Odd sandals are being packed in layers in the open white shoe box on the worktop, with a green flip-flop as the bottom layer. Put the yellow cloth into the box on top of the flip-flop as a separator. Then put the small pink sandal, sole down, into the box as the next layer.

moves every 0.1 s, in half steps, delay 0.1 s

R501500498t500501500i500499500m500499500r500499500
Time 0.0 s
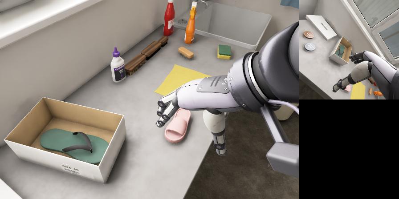C546 R513561295500600500416500554081t513490603i518589604m503590605r489590602e583552329

R502508510500504500500t500509501i500491501m500491500r500491500
R506520529500512500500t500512501i500486501m500488500r500488500
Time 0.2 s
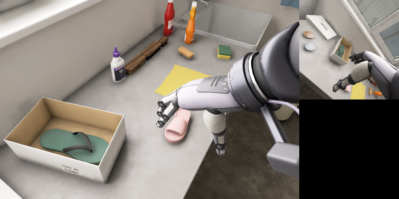C546 R513561296500600500416500554081t513491604i518587605m503589605r489589602e583552329

R511538558500522500500t500507501i500494501m500488500r500489500
R516554585500532500500t500505500i500496500m500495500r500495500e543510544
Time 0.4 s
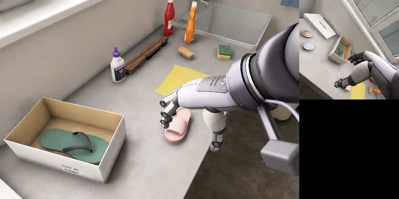C546 R514563298500600500418500557067t513499604i518578606m503580605r490580602e584552330

R521566602500540500500t500502500i500499500m500501500r500497500e550514550
R524572610500544500500t500511500i500494500m500499500
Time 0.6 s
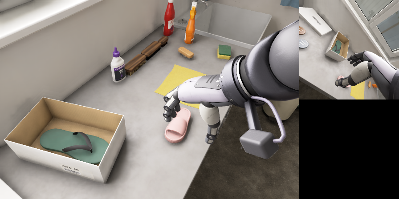C546 R515568306500600500424500565063t513501605i518577606m503576605r490577602e586553334

R525576613500546500500t500502500i500498500m500498500
R524578615501546498500t500510500i500496500m500496500
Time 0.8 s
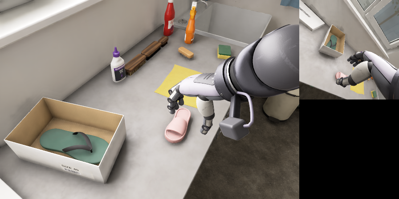C546 R517574315499600499432500574057t513506605i518574606m503577605r490576602e591555338

R523578617501546498500t500497500i500501500m500499500
R523578617501546498500
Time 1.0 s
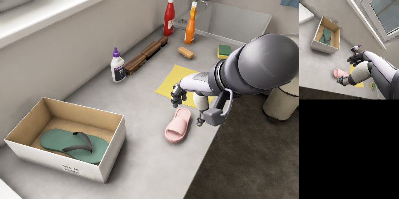C546 R519580325500600499443500582052t513509605i518573606m503575605r490575602e594557343

R524576615500546500500
R524576615500544500500
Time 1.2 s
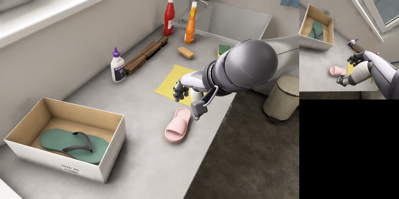C546 R521587334500600499454501589057t513505605i518574606m503575605r490575602e597560347

R522576614500544500500
R522578614501544498500
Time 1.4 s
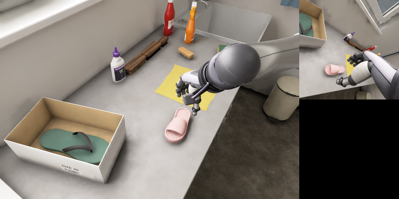C546 R523593344500600499466501594058t513504605i518574606m503575605r490575602e599564350

R522576614503546499500
R524576615503546499500
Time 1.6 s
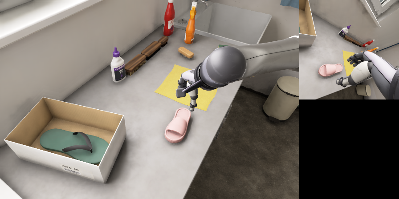C546 R524599354500600499478501597058t513504605i518574606m503575605r490575602e601567353

R524576615502546501500
R525578613500546500500
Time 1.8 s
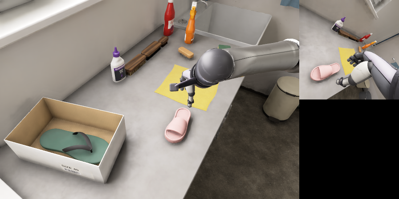C546 R526606363500600500491500600058t513504605i518574606m503575605r490575602e602570356

R525576613500546500500
R524576615501546498500
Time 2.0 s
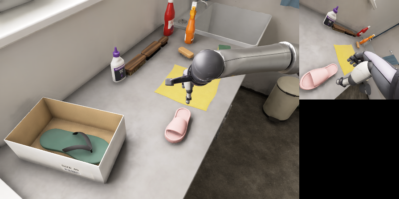C546 R528612373500600499504501600058t513504605i518574606m503575605r490575602e603573358

R524576615503546499500
R524578615503546499500
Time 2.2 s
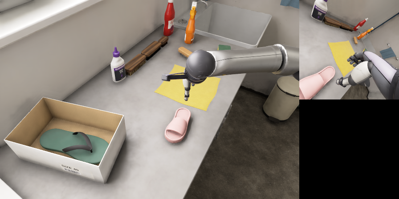C546 R530619383500600499517501599058t513504605i518574606m503575605r490575602e603576359

R524582610502544501500e475544517
R521586607502544501500
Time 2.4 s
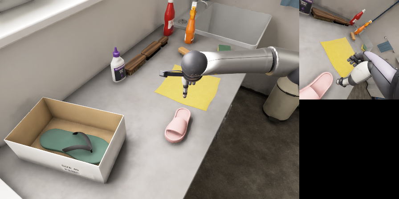C546 R532625392500600499530501595058t513504605i518574606m503575605r490575602e601579360

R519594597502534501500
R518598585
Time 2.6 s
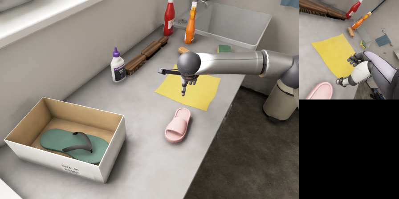C546 R534635403500600499544501590058t513504605i518574606m503575605r490575602e597584362

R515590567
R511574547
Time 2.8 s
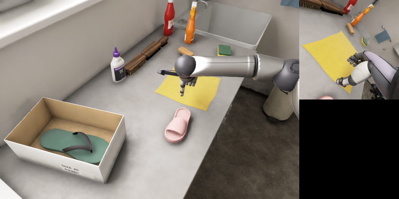C546 R535641408500600499546500589058t513504605i518574606m503575605r490575602e596586363

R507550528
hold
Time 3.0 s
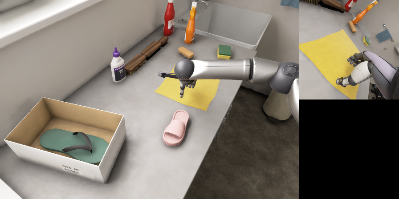C546 R536647412500600499547500588058t513504605i518574606m503575605r490575602e595589363

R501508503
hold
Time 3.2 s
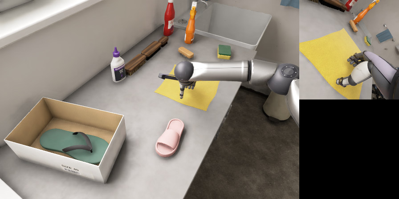C546 R536649414500600500546500589058t513504605i518574606m503575605r490575602e595591364

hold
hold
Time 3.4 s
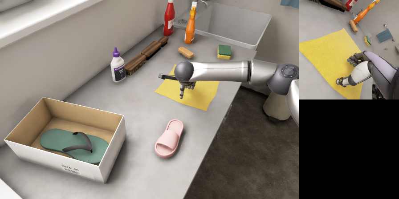C546 R536649414500600500546500589058t513504605i518574606m503575605r490575602e595591364

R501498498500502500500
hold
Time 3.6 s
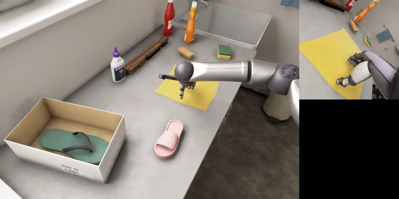C546 R536649414500600500546500589058t513504605i518574606m503575605r490575602e595591364

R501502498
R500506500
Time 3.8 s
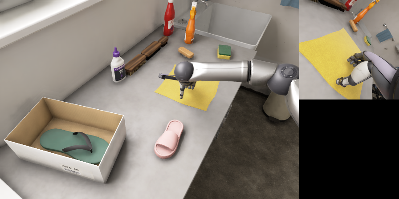C546 R536649414500600500547500588058t513504605i518574606m503575605r490575602e595591364

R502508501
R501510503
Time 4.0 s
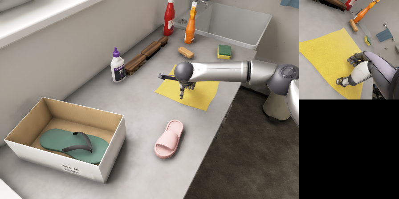C546 R536650414500600500547500588058t513504605i518574606m503575605r490575602e594591364

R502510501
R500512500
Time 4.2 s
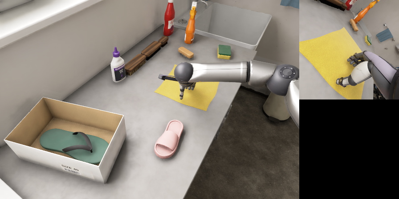C546 R536651414500600500547500588058t513504605i518574606m503575605r490575602e594592364

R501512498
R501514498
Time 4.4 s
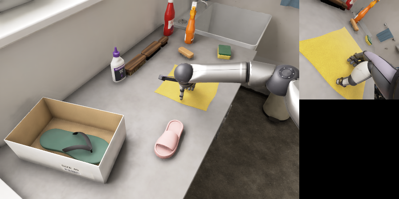C546 R536652414500600500547500588058t513504605i518574606m503575605r490575602e594592364

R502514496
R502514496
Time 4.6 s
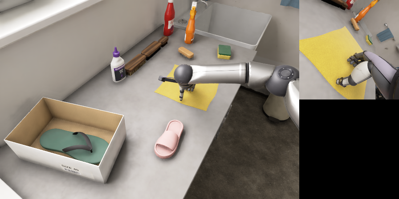C546 R536654414500600500547500588058t513504605i518574606m503575605r490575602e594593364

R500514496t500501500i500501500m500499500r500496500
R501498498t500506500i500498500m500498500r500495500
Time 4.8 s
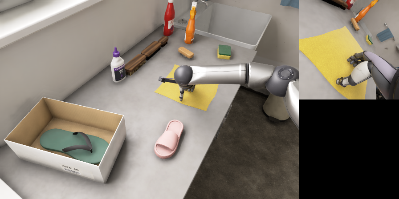C546 R536654414500600500547500588058t513504605i518575606m504575605r490575602e594593364

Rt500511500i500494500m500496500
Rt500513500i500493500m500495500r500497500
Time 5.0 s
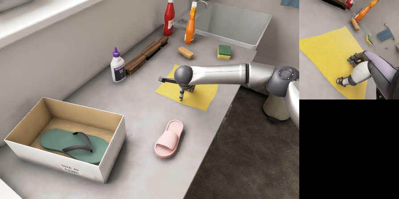C546 R537654414500600500547500588055t513506605i518574606m504574605r490572602e594593364

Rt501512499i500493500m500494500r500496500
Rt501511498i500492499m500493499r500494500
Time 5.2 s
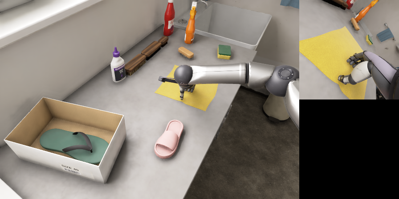C546 R536654414500600500547500588044t513514605i518569606m504571605r490570602e594593364

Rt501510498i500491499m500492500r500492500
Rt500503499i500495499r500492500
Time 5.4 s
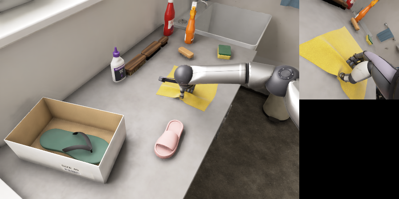C546 R537654414500600500547500588032t513521604i518565605m504566604r490566602e594593364

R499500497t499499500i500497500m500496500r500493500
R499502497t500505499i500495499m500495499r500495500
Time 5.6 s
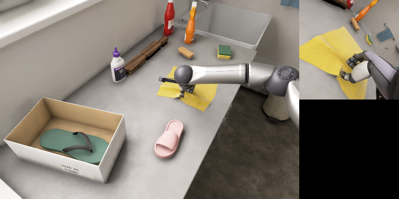C546 R537654414500600500547500588026t514523603i518561605m504563605r490561602e594593364

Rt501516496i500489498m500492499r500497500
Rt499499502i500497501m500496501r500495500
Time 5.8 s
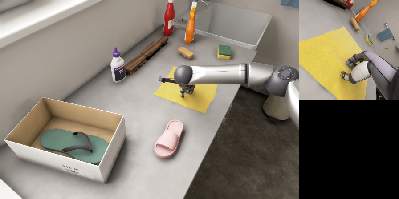C546 R537654414500600500547500588021t513525603i518558604m504560604r490558602e594593364

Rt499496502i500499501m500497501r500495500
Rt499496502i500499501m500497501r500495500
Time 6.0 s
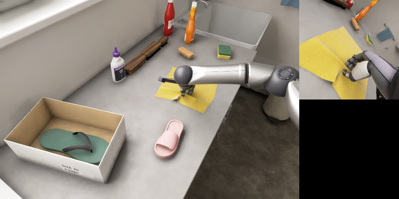C546 R537654414500600500547500588014t513529603i518554604m504556605r490555602e594593364

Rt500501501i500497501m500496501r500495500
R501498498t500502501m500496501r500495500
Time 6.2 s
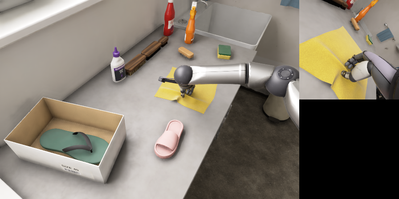C546 R536654414500600500547500588015t513526604i518554605m504554605r490552602e594593364

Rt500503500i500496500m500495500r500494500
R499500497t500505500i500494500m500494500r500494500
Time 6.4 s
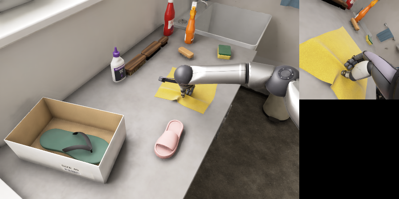C546 R537654414500600500547500588012t513527605i518552606m504552606r490549602e594593364

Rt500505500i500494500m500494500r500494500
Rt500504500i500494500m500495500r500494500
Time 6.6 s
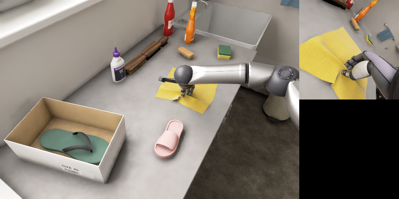C546 R537654414500600500547500588006t513530605i518548606m504548606r490545603e594593364

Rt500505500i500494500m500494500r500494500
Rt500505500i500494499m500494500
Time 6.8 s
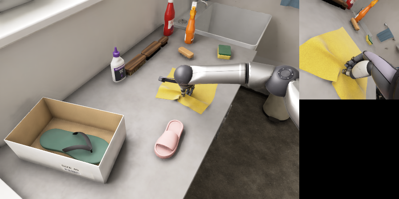C546 R536654414500600500547500588001t513532605i518545606m504545606r489541603e594593364

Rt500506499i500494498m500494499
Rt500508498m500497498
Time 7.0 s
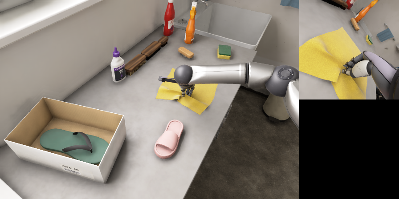C546 R536653414500600500547500588000t512532606i518544606m504542606r489538603e594593364

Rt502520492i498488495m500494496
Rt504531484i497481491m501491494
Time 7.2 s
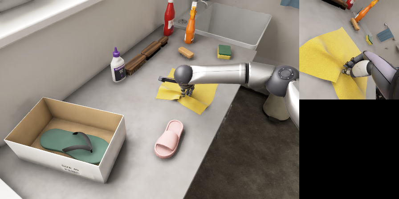C546 R536653414500600500547500588000t512533605i518544606m503542606r490538603e594593364

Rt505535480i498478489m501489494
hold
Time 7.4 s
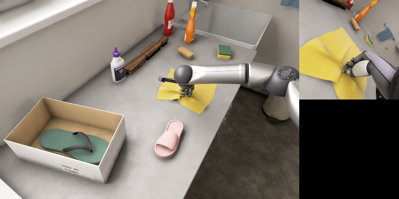C546 R536653414500600500547500588000t512534605i518543606m505542606r490538603e594593364

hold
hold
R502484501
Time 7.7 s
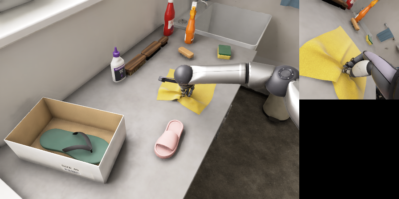C546 R536653414500600500547500588000t513534605i518543606m505543606r490538603e594593364

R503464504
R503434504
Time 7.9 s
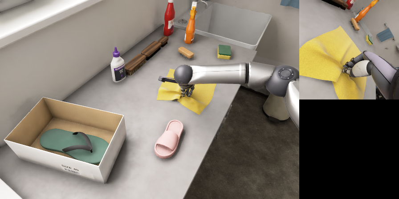C546 R536653414500600500547500588000t512534605i518543606m505543606r490538603e594593364

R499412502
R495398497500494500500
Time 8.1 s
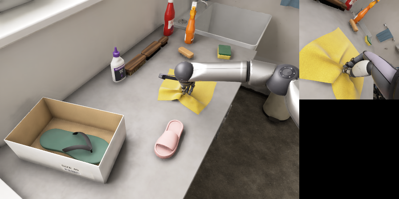C546 R537649415500600500547500588000t512534605i518543606m505543606r490538603e594591364

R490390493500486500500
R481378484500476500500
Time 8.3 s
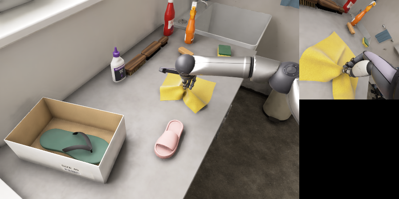C546 R536641415500600500547500588000t512534605i518543606m505543606r490538603e595588363

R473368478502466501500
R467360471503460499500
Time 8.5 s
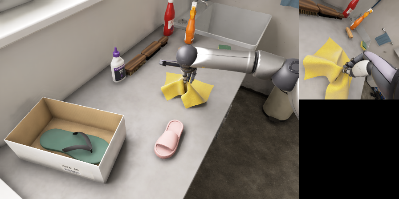C546 R535632415500600500542501591000t512534605i518543606m505543606r490538603e595585362

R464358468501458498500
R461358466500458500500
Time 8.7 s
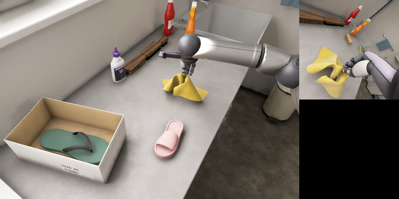C546 R533621413500600500531500595000t512534605i518543606m505543606r490538603e596581360

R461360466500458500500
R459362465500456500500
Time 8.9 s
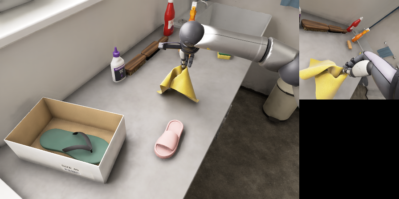C546 R529609410500600500520500598000t512534605i518543606m505543606r490538603e595577358

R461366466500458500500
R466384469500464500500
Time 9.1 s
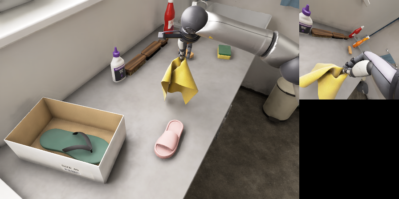C546 R525595407500600500505500600000t512534605i518543606m505543606r490538603e591571354

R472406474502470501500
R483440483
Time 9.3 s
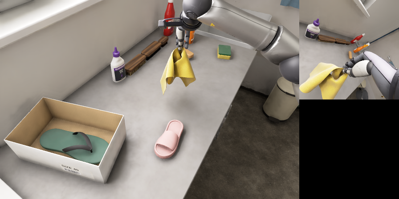C546 R522586405500600499494501600000t512534605i518543606m505543606r490538603e588569351

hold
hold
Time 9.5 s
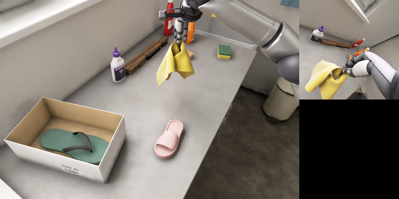C546 R521582404500600500490500599000t512534605i518542606m505543606r490538603e587568350

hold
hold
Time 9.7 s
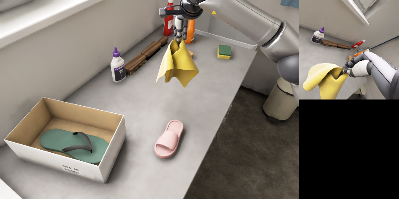C546 R521580403500600500488500599000t512534605i518542606m505543606r490538603e586568349

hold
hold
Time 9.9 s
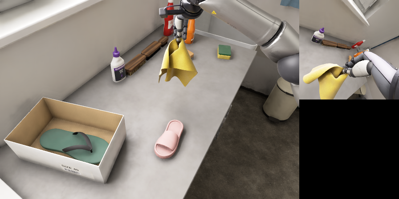C546 R521580404500600500488500599000t512534605i518542606m505543606r490538603e586568349

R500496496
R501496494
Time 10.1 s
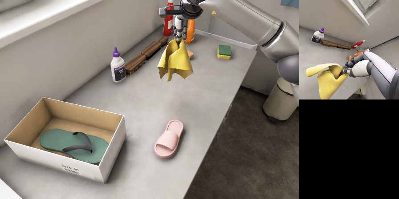C546 R521580403500600500488500599000t512534605i518542606m505543606r490538603e586568349

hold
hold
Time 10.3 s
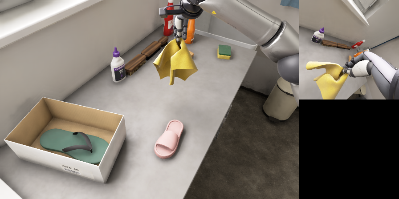C546 R521580403500600500489500599000t512534605i518542606m505543606r490538603e586568349

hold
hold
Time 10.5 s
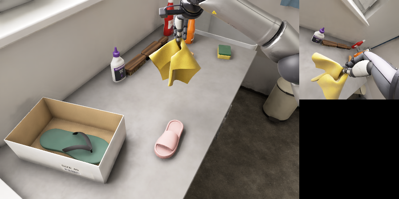C546 R521580403500600500489500599000t512534605i518542606m505543606r490538603e586567349

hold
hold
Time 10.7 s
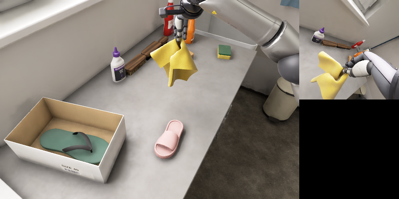C546 R521580403500600500489500599000t512534605i518542606m505543606r490538603e586567349

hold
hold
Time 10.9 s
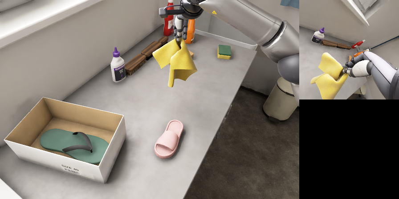C546 R521580403500600500489500599000t512534605i518542606m505543606r490538603e586567349

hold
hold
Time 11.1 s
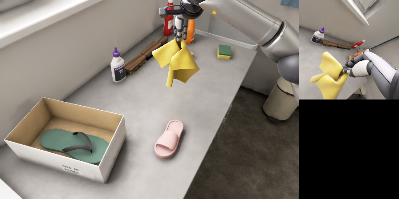C546 R521580403500600500489500599000t512534605i518542606m505543606r490538603e586567349

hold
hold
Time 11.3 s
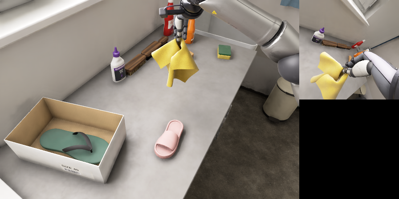C546 R521580403500600500489500599000t512534605i518542606m505543606r490538603e586567349

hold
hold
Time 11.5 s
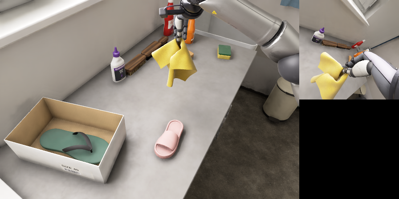C546 R521580403500600500489500599000t512534605i518542606m505543606r490538603e586567349

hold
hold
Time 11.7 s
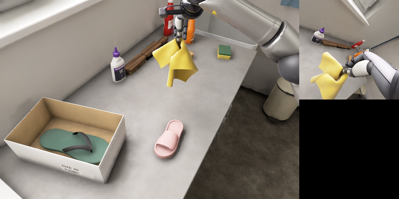C546 R521580403500600500489500599000t512534605i518542606m505543606r490538603e586567349

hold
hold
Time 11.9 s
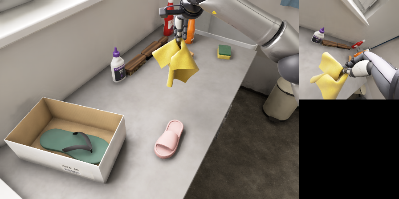C546 R521580403500600500489500599000t512534605i518542606m505543606r490538603e586567349

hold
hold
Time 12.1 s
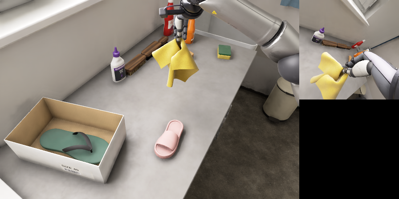C546 R521580403500600500489500599000t512534605i518542606m505543606r490538603e586567349

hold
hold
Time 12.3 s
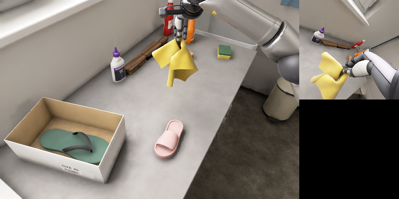C546 R521580403500600500489500599000t512534605i518542606m505543606r490538603e586567349

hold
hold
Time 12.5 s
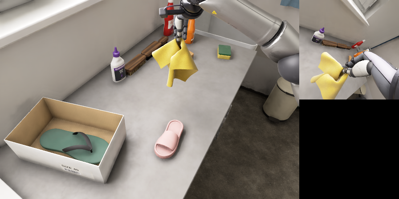C546 R521580403500600500489500599000t512534605i518542606m505543606r490538603e586567349

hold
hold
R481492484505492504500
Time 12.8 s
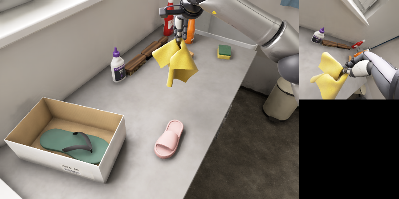C546 R521580403500600500489500599000t512534605i518542606m505543606r490538603e586567349

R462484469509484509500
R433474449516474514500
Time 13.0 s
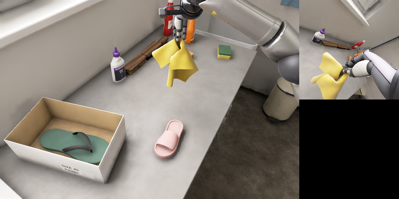C546 R519580402499600501487499599000t512534605i518542606m505543606r490538603e586567349

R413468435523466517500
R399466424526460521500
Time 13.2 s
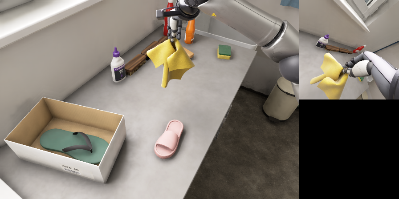C546 R514578399495600505479494598000t512534605i518542606m505543606r490538603e586567349

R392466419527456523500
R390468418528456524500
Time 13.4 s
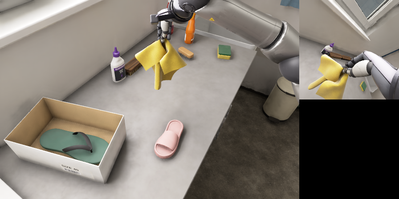C546 R505575393488599512469485594000t511534605i518542605m505543606r490538603e585566347

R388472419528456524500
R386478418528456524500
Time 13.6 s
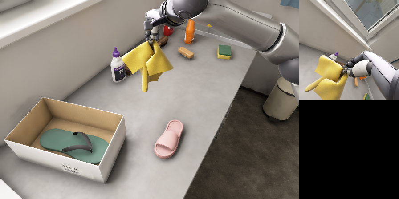C546 R496573387480596518459475588000t511534605i518542605m505543606r490538603e584565346

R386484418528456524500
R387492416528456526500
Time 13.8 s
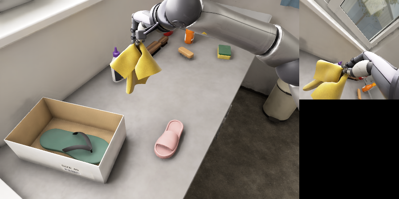C546 R486571380471593522450465580000t511534605i518541605m505543606r490538603e582565345

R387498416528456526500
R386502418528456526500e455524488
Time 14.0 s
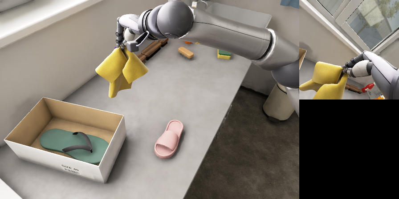C546 R474570372459588526443453567000t511534605i518541605m505543606r490538603e578566343

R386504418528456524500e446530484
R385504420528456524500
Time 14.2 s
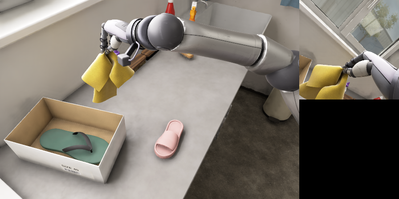C546 R467570368452584527439447559000t511534605i518541605m505543606r490538603e576567342

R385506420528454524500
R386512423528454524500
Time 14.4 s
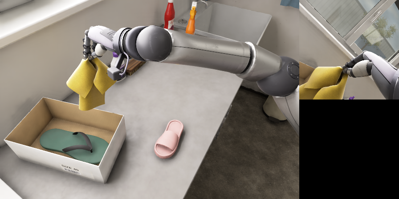C546 R457570361444578527436438546000t511534605i518541605m505543606r490538603e571570341

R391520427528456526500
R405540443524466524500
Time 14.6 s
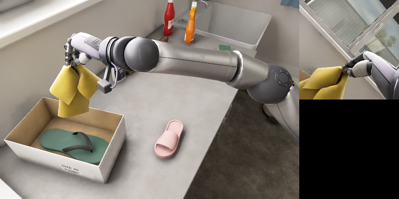C546 R447571355435572525435431533000t511534605i518540605m505543606r490538603e565573338

R422560459518476519500
R442582477511486514500
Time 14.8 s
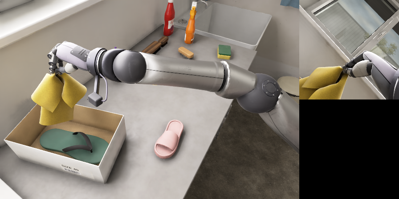C546 R439575350428566523438425522000t510534605i518540605m505543606r490538603e559577335

R460594492506494511500
R470602499504498511500
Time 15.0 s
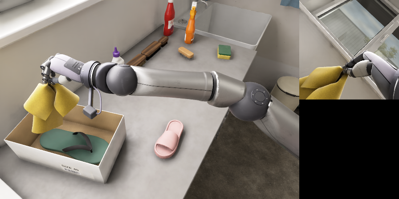C546 R434581349425563522440422517000t510534605i518540605m505542606r490538603e555582333

R475604502502500510500
R481606502504500511500
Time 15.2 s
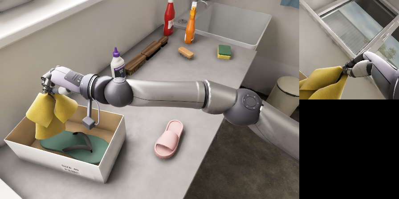C546 R431590349424561522442420516000t510534605i518540605m505542606r490538603e553588333

R490602502503500508500e494588517
R501586498498500495500e500552515
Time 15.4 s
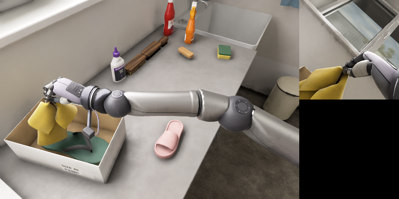C546 R429599349422559523444419516000t510534605i518540605m505542606r490538603e552594334

R513568495493500477500
R526552492490500464500
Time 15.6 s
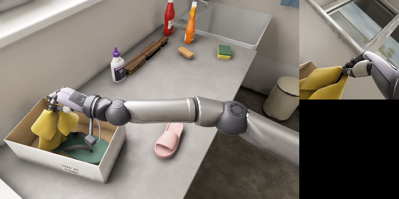C546 R429606349423560522443420517000t510534605i518540605m505542606r490538603e552601336

R535548487489500457500
R540546490488500455500
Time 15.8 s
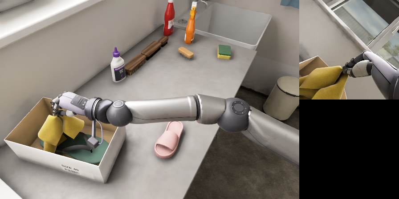C546 R432612348432570520432429519000t510533605i518540605m505542606r490538603e553596337

R542546491487500452500
R543544489486500454500
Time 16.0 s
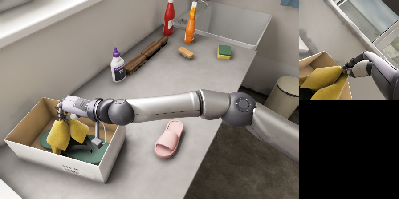C546 R435615348439577518426436521000t510534605i518540605m505543606r490538603e554594337

R544544485486500454500
R543546483486500454500
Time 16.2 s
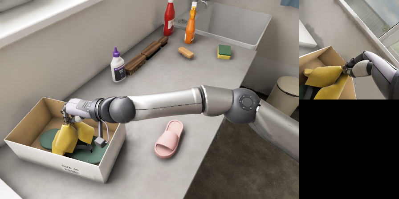C546 R438619347449585515418447523000t510534605i518540605m505543606r490538603e555590336

R543546484486500454500
R541546484486500454500
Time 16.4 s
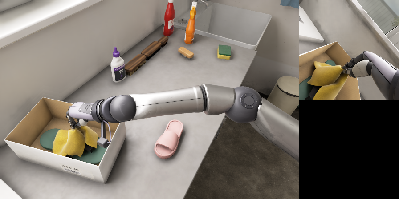C546 R443624346464593511411462526000t510534605i518540605m505543606r490538603e555589337

R541546484486498454500
R541548484486498454500
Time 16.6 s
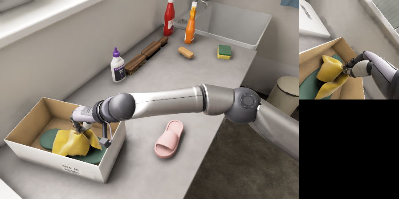C546 R446628345473596508408472527000t510534605i518540605m505543606r490538603e555590337

R540546485488498455500
R535540486490500460500
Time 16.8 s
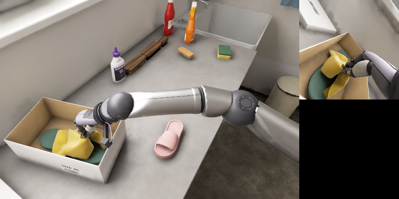C546 R450632344486599504405485527000t511534605i518540605m505543606r490538603e554591336

R530532488491500467500
hold
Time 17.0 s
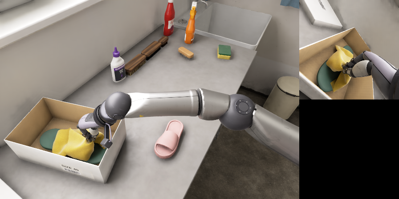C546 R453635343497600501404497527000t511534605i518541605m505543606r490538603e552593334

R511508494
hold
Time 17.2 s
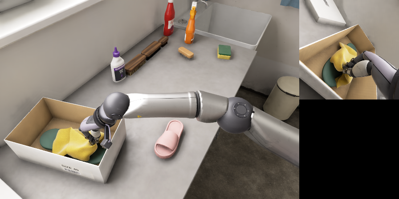C546 R454637342503600499404503527000t511534605i518541605m505543606r490538603e551594333

hold
hold
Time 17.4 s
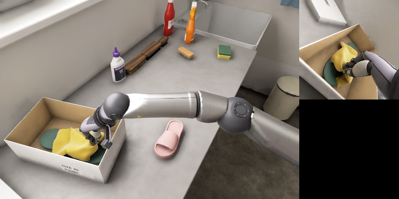C546 R455637342503600499404503527000t511534605i518541605m505543606r490538603e551594333

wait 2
R501498498i498482490
Rt505524488i499490495m499495496r499505500
Rt503503497i500505500m498507499r499513501
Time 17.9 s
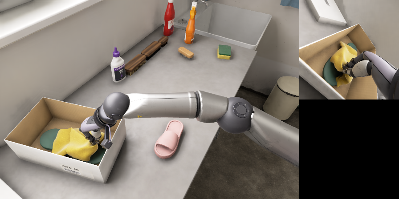C546 R455637342503600499404503527000t511534605i519541605m504544606r489539602e551594333

Rt502487500i499515501m499514499r500518500
Rt502484500i497515500m500514499r500512500
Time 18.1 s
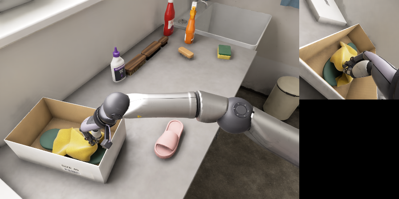C546 R455637342503600499404503527002t512534603i519546605m503550605r489550603e551594333

Rt501484501i498515500m500510500r501507499
Rt500493500i499507499m500504500r501505499
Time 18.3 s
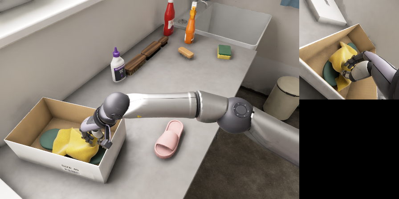C546 R455637342503600499404503527020t513523604i518554605m503557605r489555603e551594333

Rt500498500i500503500
hold
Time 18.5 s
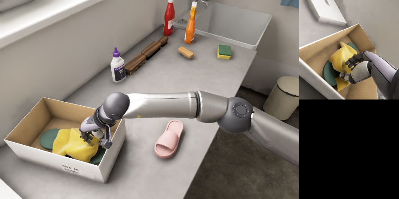C546 R455637342503600499404503527028t513519604i518559605m503559605r490558602e551594333

R501496498
Rt500501500
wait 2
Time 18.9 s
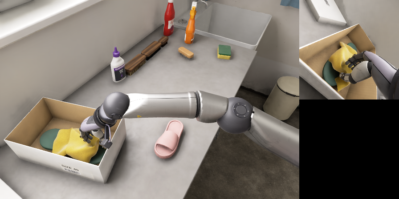C546 R455637342503600499404503527027t513520604i518559605m503559605r490559602e551594332

hold
R504484497t500495500i500504500m500505500r500505500
R508466497t500487500i500513500m500513500r500512501
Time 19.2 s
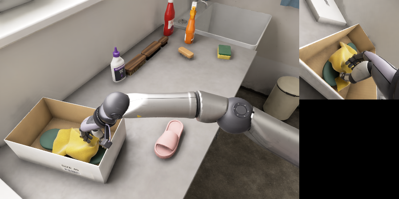C546 R455637342503600499404503527027t513520604i518559605m503560605r490559602e551594332

R512438497r500512500
R519416498t500497500i500502500m500501500r500502500
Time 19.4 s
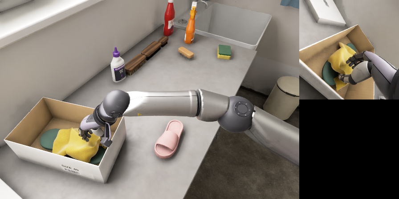C546 R455634342503600499404503527043t513512604i518568605m503568605r490567602e551593333

R534402503t500494500i500505500m500505500r500506500
R551402508497502501500t500486500i500513500m500513500r500513500
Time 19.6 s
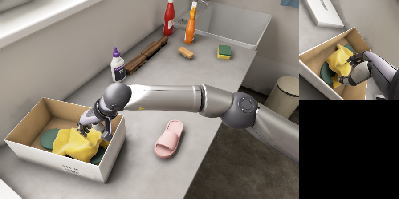C546 R457627342503600499404503527047t513510604i518569605m503569605r490569602e552590333

R582420518488506508500t500481499i500516500m500519500r500520500
R607444526478510514500t500485498m500515500
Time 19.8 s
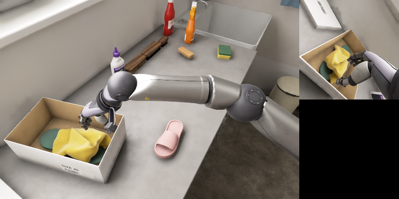C546 R461619343503600498404503528066t513500605i518579606m503579605r490579603e555585335

R626474532474512519500i500507499
R637496533471512520500
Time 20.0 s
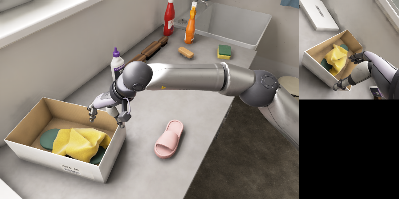C546 R469615345498600492405500531081t513491603i518586605m503589605r490589602e564581343

R638508531471512520500t500499500
R638514531471512520500
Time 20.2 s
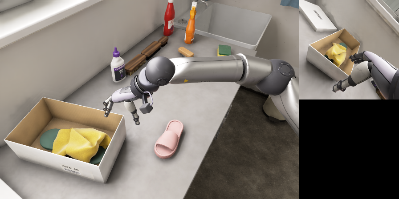C546 R480615348492599485406497534081t513489603i518587605m503590605r490590602e577580353

R636520530471512520500
R633526531471512520500
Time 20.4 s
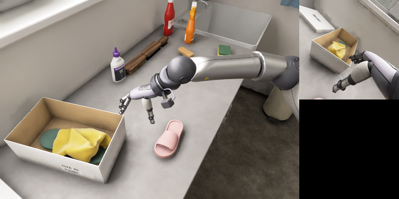C546 R491616351485596478408494538081t512489603i518587605m503590605r490590602e591582359

R627544530471510520500
R615562527475510517500
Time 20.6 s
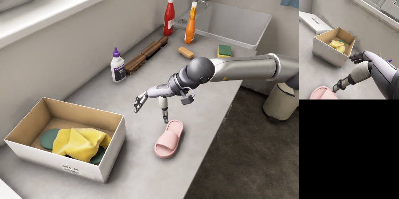C546 R502618354479593471409492542081t513489603i518587605m503590605r490590602e604586364

R594584522482506511500
R571594513
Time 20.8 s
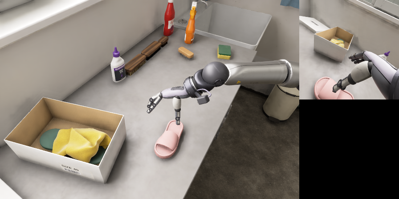C546 R511623356473590465411491545081t513489603i518587605m503590605r490590602e616592365

R545586508
R525568503
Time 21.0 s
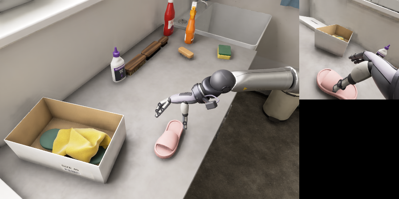C546 R517633357471588463411490545081t513489603i518587605m503590605r490590602e626599365

R511542501
R505520498
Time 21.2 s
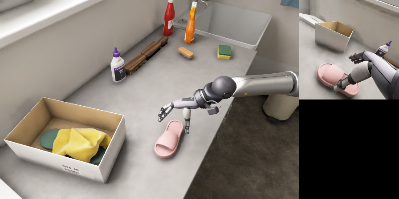C546 R519636358471588462411490545081t513489603i518587605m503590605r490590602e627600365

hold
hold
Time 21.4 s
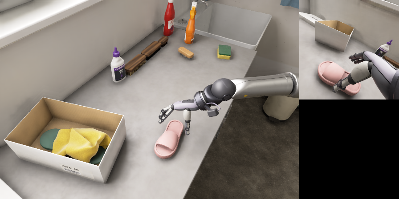C546 R519638358471588462411491545081t513489603i518587605m503590605r490590602e627601365

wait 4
R498500499
hold
R498500499
hold
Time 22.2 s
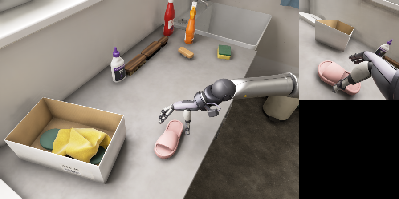C546 R519638358472588462411491545081t513489603i518587605m503590605r490590602e627601365

hold
R496516498500502500500
R496534500
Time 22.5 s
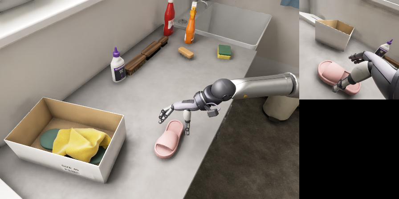C546 R519638358472588462411491545081t513489603i518587605m503590605r490590602e627601365

R495552502
R495560502
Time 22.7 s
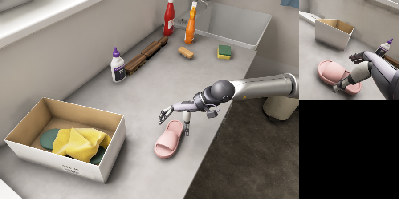C546 R519641358471588462412491546081t513489603i518587605m503590605r490590602e627601365

R495560502500502500500
R496550500
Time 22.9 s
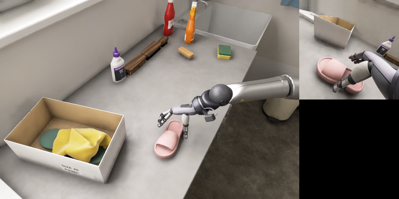C546 R518645358471588463412491546081t513489603i518587605m503590605r490590602e626602365

R497532501
R498516499
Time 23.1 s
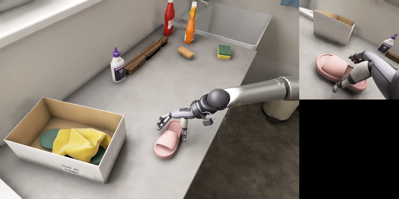C546 R518650359471588463412491547081t513489603i518587605m503590605r490590602e625603366

hold
Rt500504501i500496500m500496500r500496500
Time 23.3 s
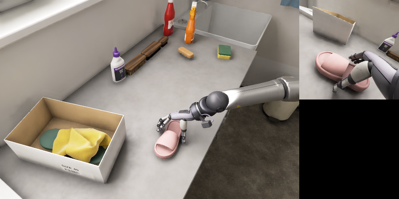C546 R518652359471588463412491547081t513489603i518587605m503590605r490590602e625603366

Rt500505501i500495500m500495500
Ri500497500m500495500r500496500
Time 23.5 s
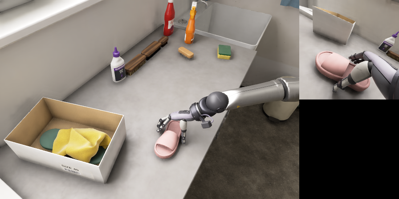C546 R518652359471588463412491547081t513491604i518584606m503588605r490587602e625603366

Rt500507501i500501499m500495500r500496500
Rt500506500i500503498m500495500r500496500
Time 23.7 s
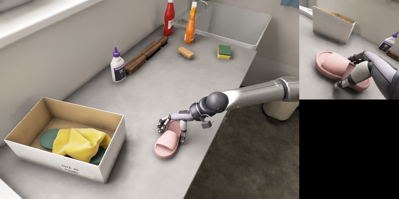C546 R518652359471588463412491547076t513494604i518580607m503585605r490585602e625603366

Rt500505500i500503498m500495500r500496500
Rt500504500i500508498m500495500r500496500
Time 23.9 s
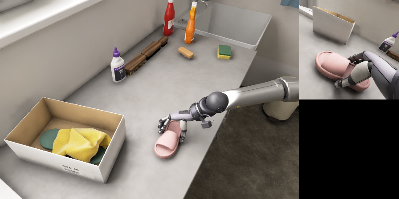C546 R518652359471588463412491547070t513498605i518579607m503582605r490583602e625603366

Rt500505500m500495500r500496500
Rt500505500m500495500r500496500
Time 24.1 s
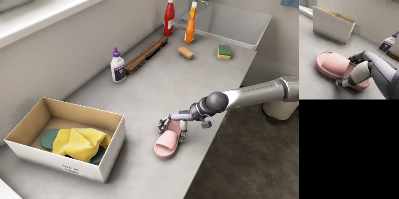C546 R518652359471588463412491547068t513500604i518581607m503579605r490580602e625603366

Rt500501500m500495500r500496500
Rt500504501i500498501m500499500r499499500
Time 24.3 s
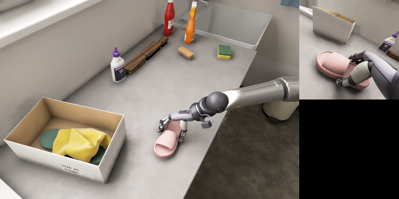C546 R518652359471588463412491547067t513502604i518586605m503577605r490578602e625603366

Rt500511501i500494502m500498500
Rt501517500i500492502m500497500
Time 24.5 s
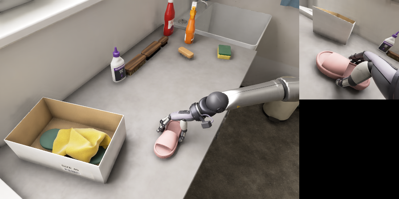C546 R518652359471588463412491547067t513501605i518586605m503576605r490576602e625603366

Rt500514499r500498500
Rt499511499m500494499
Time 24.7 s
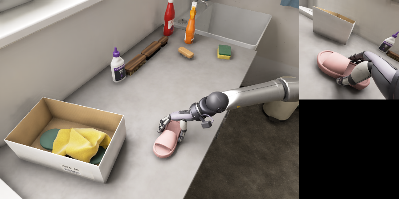C546 R518652359471588463412491547062t513506605i518581607m503578605r489578602e625603366

Rt499510499i500497500m501491499r501496500
Rt499511499i500496500m501490499r501496500
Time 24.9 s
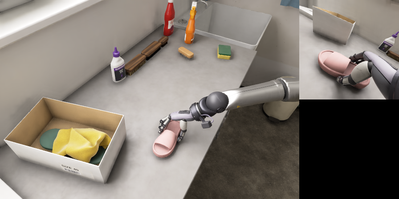C546 R518652359471588463412491547059t514508605i518579607m503578605r489578602e625603366

Rr501496500
Rt499512499r500496500
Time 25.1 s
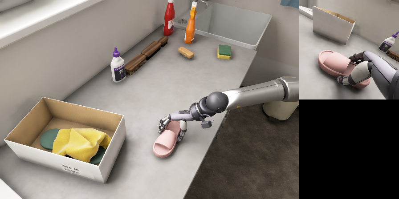C546 R518652359471588463412491547057t513508605i518578607m503576605r490577602e625603366

Rm500491500r500496500
Rt499512499i500498500r500496500
hold
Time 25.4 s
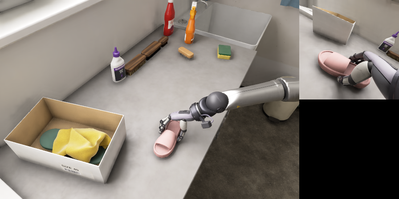C546 R518652359471588463412491547055t513508605i518576607m503575605r490575602e625603366

Rt498513499i500498500r500496500
hold
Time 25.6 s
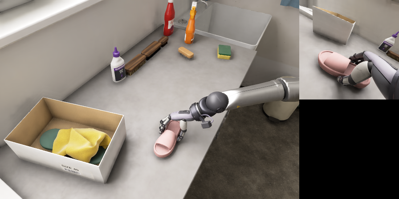C546 R518652359471588463412491547054t513508605i518576607m503574605r489574602e625603366

hold
Ri500498500m501492499
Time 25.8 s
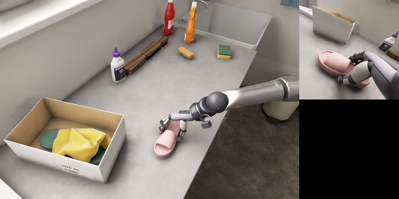C546 R518652359471588463412491547053t513509605i518575607m503574606r489574602e625603366

R501498498
R501492498
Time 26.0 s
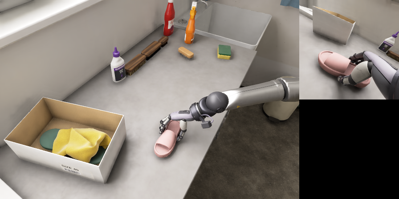C546 R518652359471588463412491547052t512510605i518575607m503574606r489574602e625603366

R501482498
R499466497t500513498m500492499r501496500
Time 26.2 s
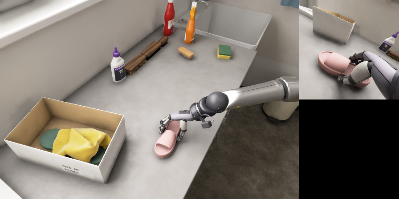C546 R518652359471588463412491547052t512510605i518574607m504573605r489574602e625603366

R499452497
R499438497
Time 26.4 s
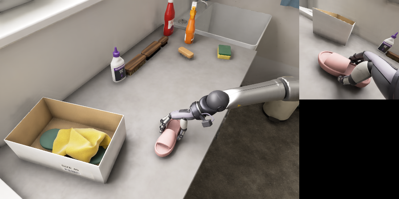C546 R518649359471588463412491547051t513510605i518574607m503573605r490573602e625602366

R501432498
R501436498
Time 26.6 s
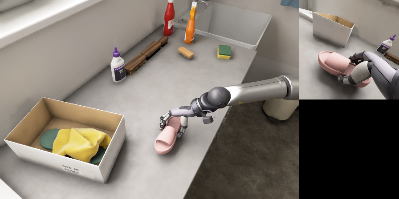C546 R518646359471588463412491547051t513511604i518574607m503573605r490573602e626602366

R501448498
R499466497i500497500m500491499r500496500
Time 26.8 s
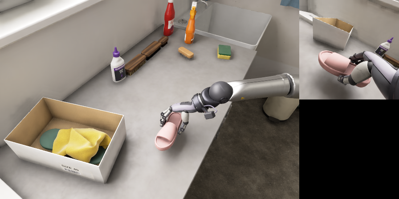C546 R518640359471588463412491547050t513511604i518574607m503573605r490573602e626601365

hold
hold
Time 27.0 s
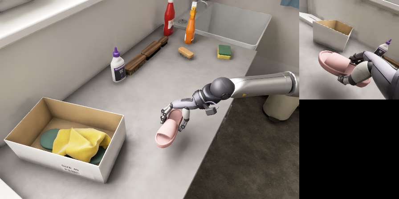C546 R518637359471588463412491547050t513511604i518574607m503573605r490573602e626600365

hold
hold
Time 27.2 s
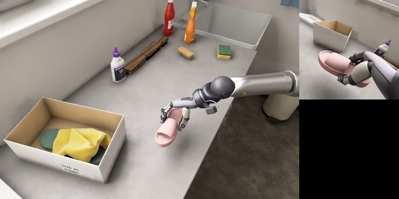C546 R518636359471588463412491547049t513511604i518573607m503572605r490572602e626600365

R486484496500508500500
R472470494500516500500
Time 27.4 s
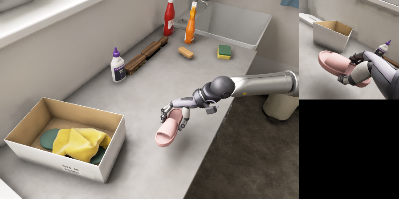C546 R518636359471588463412491547049t513511604i518573607m503572605r490572602e626600365

R448446489499528502500e454472505
R428428484499538502500t499513499
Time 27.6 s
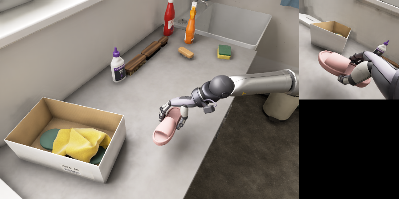C546 R515633359469588464415491551049t513511604i518573607m503572605r490572602e625598365

R410418480498548504500
R394416477498554504500
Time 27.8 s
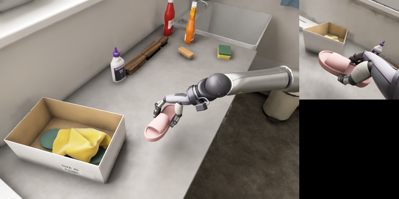C546 R509628358465588467421491560049t513511605i518573607m503572605r490572602e620596366

R381424476500560504500
R371438473500560504500
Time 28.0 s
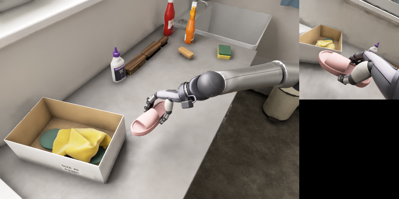C546 R497619356459587474434491575049t513511605i518573607m503572605r490572602e605587364

R363458472500560504500
R360474470498560504500
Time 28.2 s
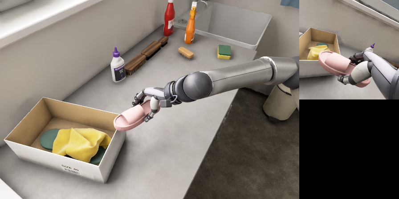C546 R489616355455587480444491583049t513511605i518573607m503572605r490572602e599584362

R358488469498558504500
R360496470500558504500
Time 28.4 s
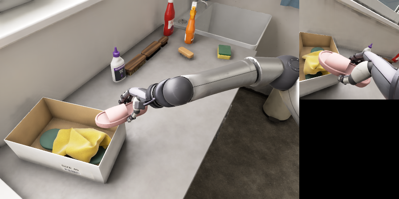C546 R477614353452587487459491591049t513511605i518573607m503572605r490572602e586580357

R369508470500556504500
R381518471500554504500
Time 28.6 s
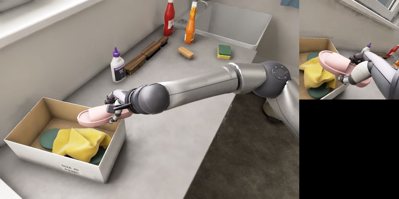C546 R466614351450586495474491596049t513511605i518573607m503572605r490572602e572579348

R400538473500542504500
R419556480500528504500
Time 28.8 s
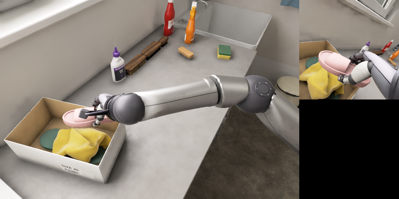C546 R456615349449586502489491599049t513511605i518573607m503572605r490572602e559581338

R442574488t498513498m501491499r500496500
R458586496
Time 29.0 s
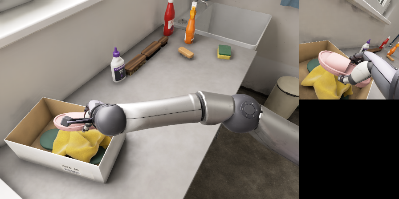C546 R449620347448585506497491600049t513511605i518573607m503572605r490572602e550587328

R472584498500502500500
R483572499
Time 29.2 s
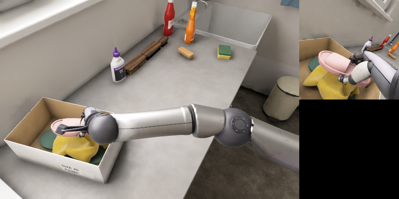C546 R446627347448585507498491600049t512511605i518573607m503572605r489572602e546593322

R489548499
R496526500
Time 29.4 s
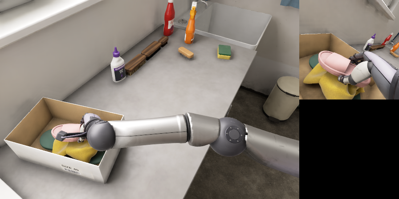C546 R444634347448585507498491600049t512511605i518573607m503571605r489572602e544599318

hold
hold
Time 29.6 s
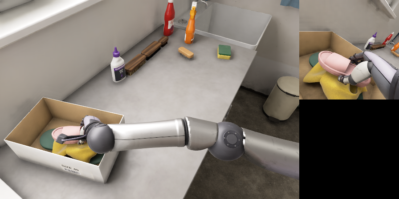C546 R444635347448585507498491600049t512511605i518573607m503571605r489572602e543600318

hold
hold
hold
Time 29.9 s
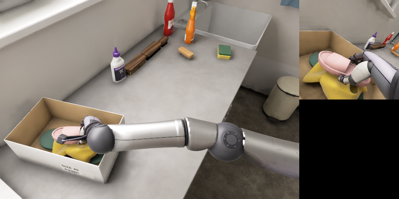C546 R444636347448585507498491600048t512511605i518573607m503571605r489572602e543600318

hold
R505496498
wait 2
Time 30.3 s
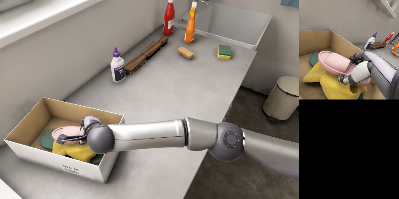C546 R444636347448585507498491600048t512511605i518573607m503571605r489572602e543600318

R503498499
hold
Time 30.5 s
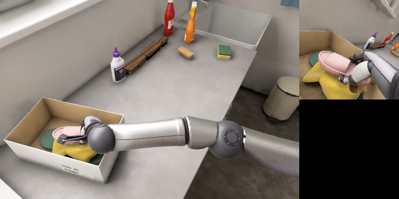C546 R444636347448585507498491600048t512511605i518573607m503571605r489572602e544600319

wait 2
R501500498
R501504498
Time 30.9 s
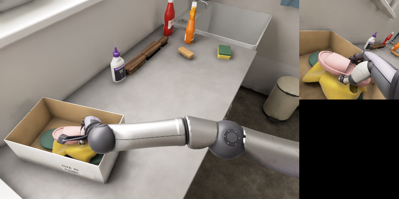C546 R444636347448585507498491600048t512511605i518573607m503571605r489572602e544600319

R501510498
R501512498
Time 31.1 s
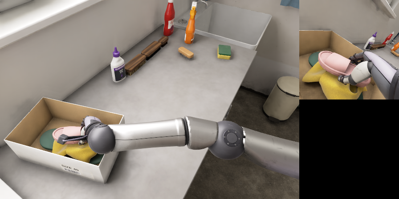C546 R444636347448585507498491600048t512511605i518573607m503571605r489572602e543600318

R503514499
R503514499
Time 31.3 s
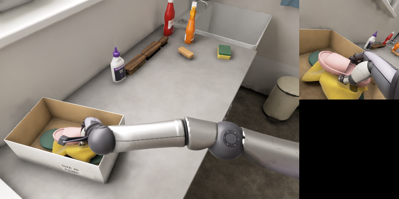C546 R444638347448585507498491600048t512511605i518573607m503571605r489572602e543601318

R503514499
R502512496
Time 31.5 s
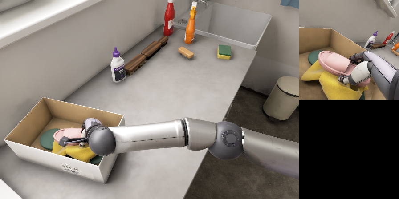C546 R444639348448585507498491600048t512511605i518573607m503571605r489572602e543601319

R502512496
R502514496
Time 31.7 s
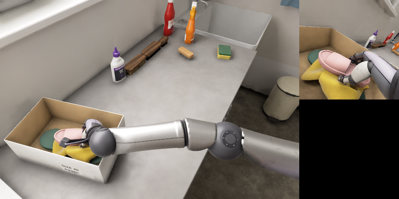C546 R444640348448585507498491600048t512511605i518573607m503571605r489572602e543602319

R501496498
Rt501514498i500497499m500493499r500498500
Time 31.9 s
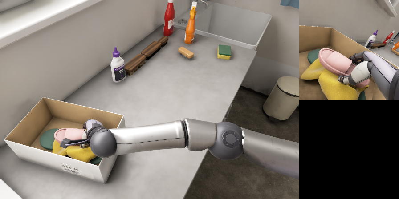C546 R444640347448585507498491600048t512511605i518573607m504571605r489572602e543602319

hold
hold
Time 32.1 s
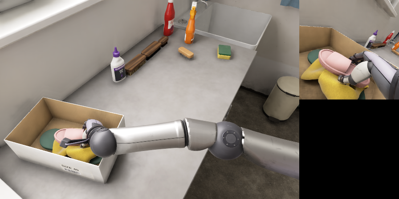C546 R444640348448585507498491600048t513511605i518572606m503571605r489572602e544602319

hold
hold
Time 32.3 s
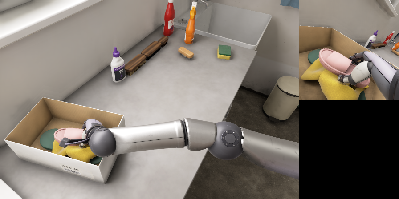C546 R444640348448585507498491600048t513512605i518573606m503571605r489572602e543601319

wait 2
Rt500512498i500498500m500494499
Rt500506500i500499500m500497500r500499500
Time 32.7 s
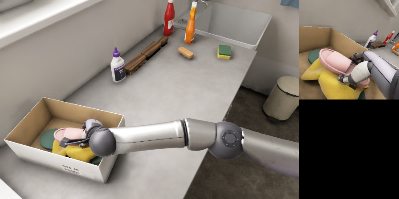C546 R444640348448585507498491600048t514512605i518573606m503571605r489572602e543601319

Rt500499500i500501500m500501500r500501500
R501498498t500498500i500502500m500502500r500502500
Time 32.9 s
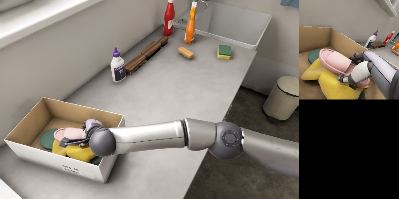C546 R444640348448585507498491600049t514511605i518573606m503572605r489572602e543601319

Rt500498500i500503500m500503500r500503500
Rt500497500i500504500m500503500r500504500
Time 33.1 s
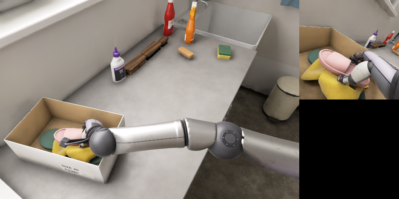C546 R444640348448585507498491600052t514509605i518574606m503573605r489573603e543601319

Rt499488500i500509500m500509500r500509500
Rt499484499i500509500m500509500r500508500
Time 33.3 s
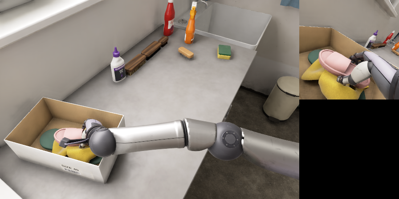C546 R444640347448585507498491600055t514508605i518576606m503575605r489575603e543602319

Rt499489499i500504500m500505500
Rt500497500i500499500
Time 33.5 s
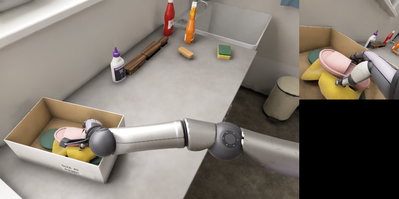C546 R444640348448585507498491600072t513498605i518584606m503582605r489581603e543602319

Rt500501500
hold
hold
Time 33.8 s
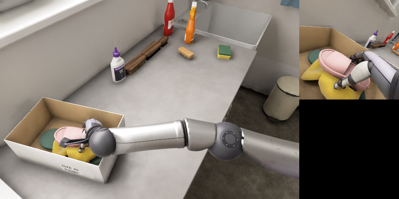C546 R444640348448585507498491600075t513496605i518583606m503583605r489583603e543602319

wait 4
R502492496
R504482497
R506464496
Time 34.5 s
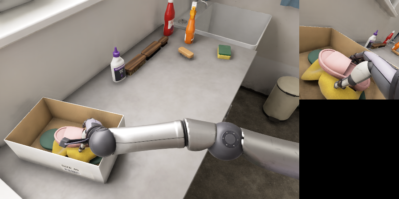C546 R444640348448585507498491600075t513496604i518583606m503583605r489583603e543602319

R511446496
R512426497
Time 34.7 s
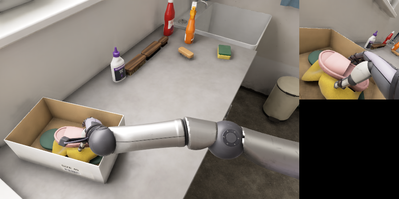C546 R444637347448585507498491600075t513496604i518583606m503583605r489583603e544599320

R514408498
R520400494
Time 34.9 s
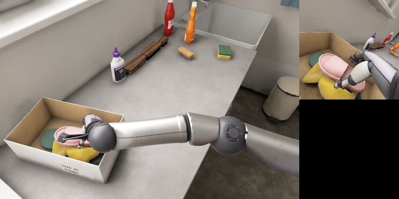C546 R445632347448585507498491600075t513496604i518583606m503583605r489583603e545597321

R528398491
R543400487
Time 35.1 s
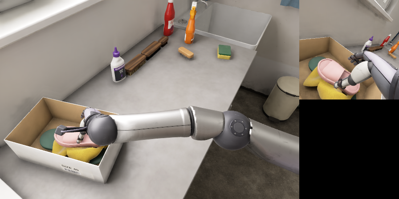C546 R446624347448585507498491600075t513496604i518583606m503583605r489583603e546593321

R559404483
R570416477
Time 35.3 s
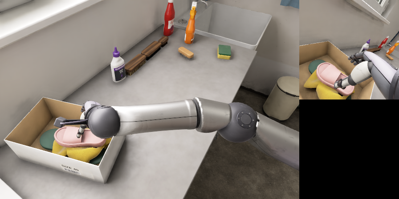C546 R449616346448585507498491600075t513496604i518583606m503583605r489583603e548587324

R575430477
R567448478
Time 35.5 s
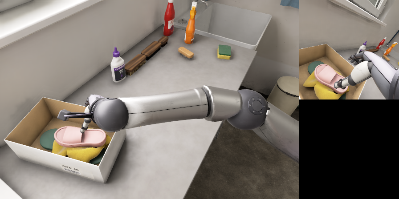C546 R454609345448585507498491600075t513496604i518583606m503583605r489583603e553581328

R555462481
R537476486
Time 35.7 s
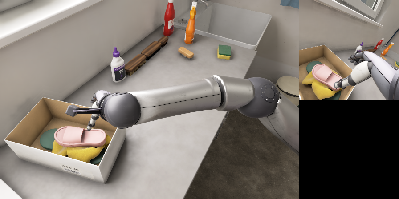C546 R460604343448585507498491600075t513496604i518583606m503583605r489583603e558576331

hold
hold
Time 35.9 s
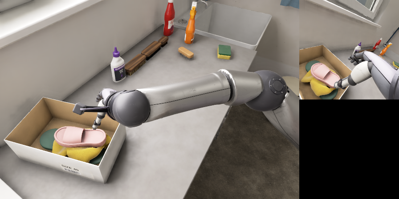C546 R464602342448585507498491600075t513496604i518583606m503583605r489583603e561573333

hold
hold
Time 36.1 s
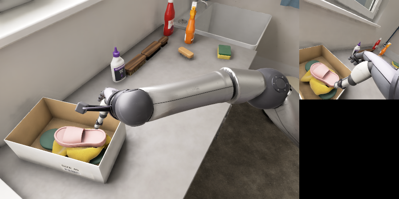C546 R465601342448585507498491600075t513496604i518583606m503583605r489583603e561573334

hold
hold
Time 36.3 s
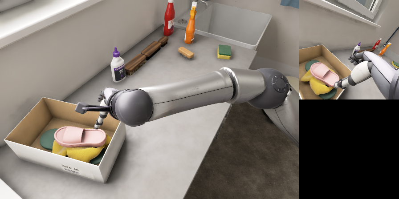C546 R465601342448585507498491600075t513496604i518583606m503583605r489583603e562573334

hold
hold
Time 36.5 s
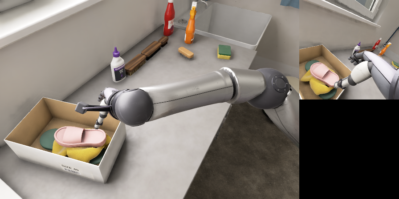C546 R465601342448585507498491600075t513496604i518583606m503583605r489583603e561573334

hold
hold
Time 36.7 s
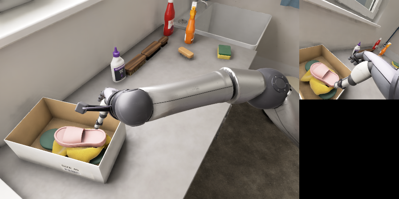C546 R465601342448585507498491600075t513496604i518583606m503583605r489583603e561573334

done
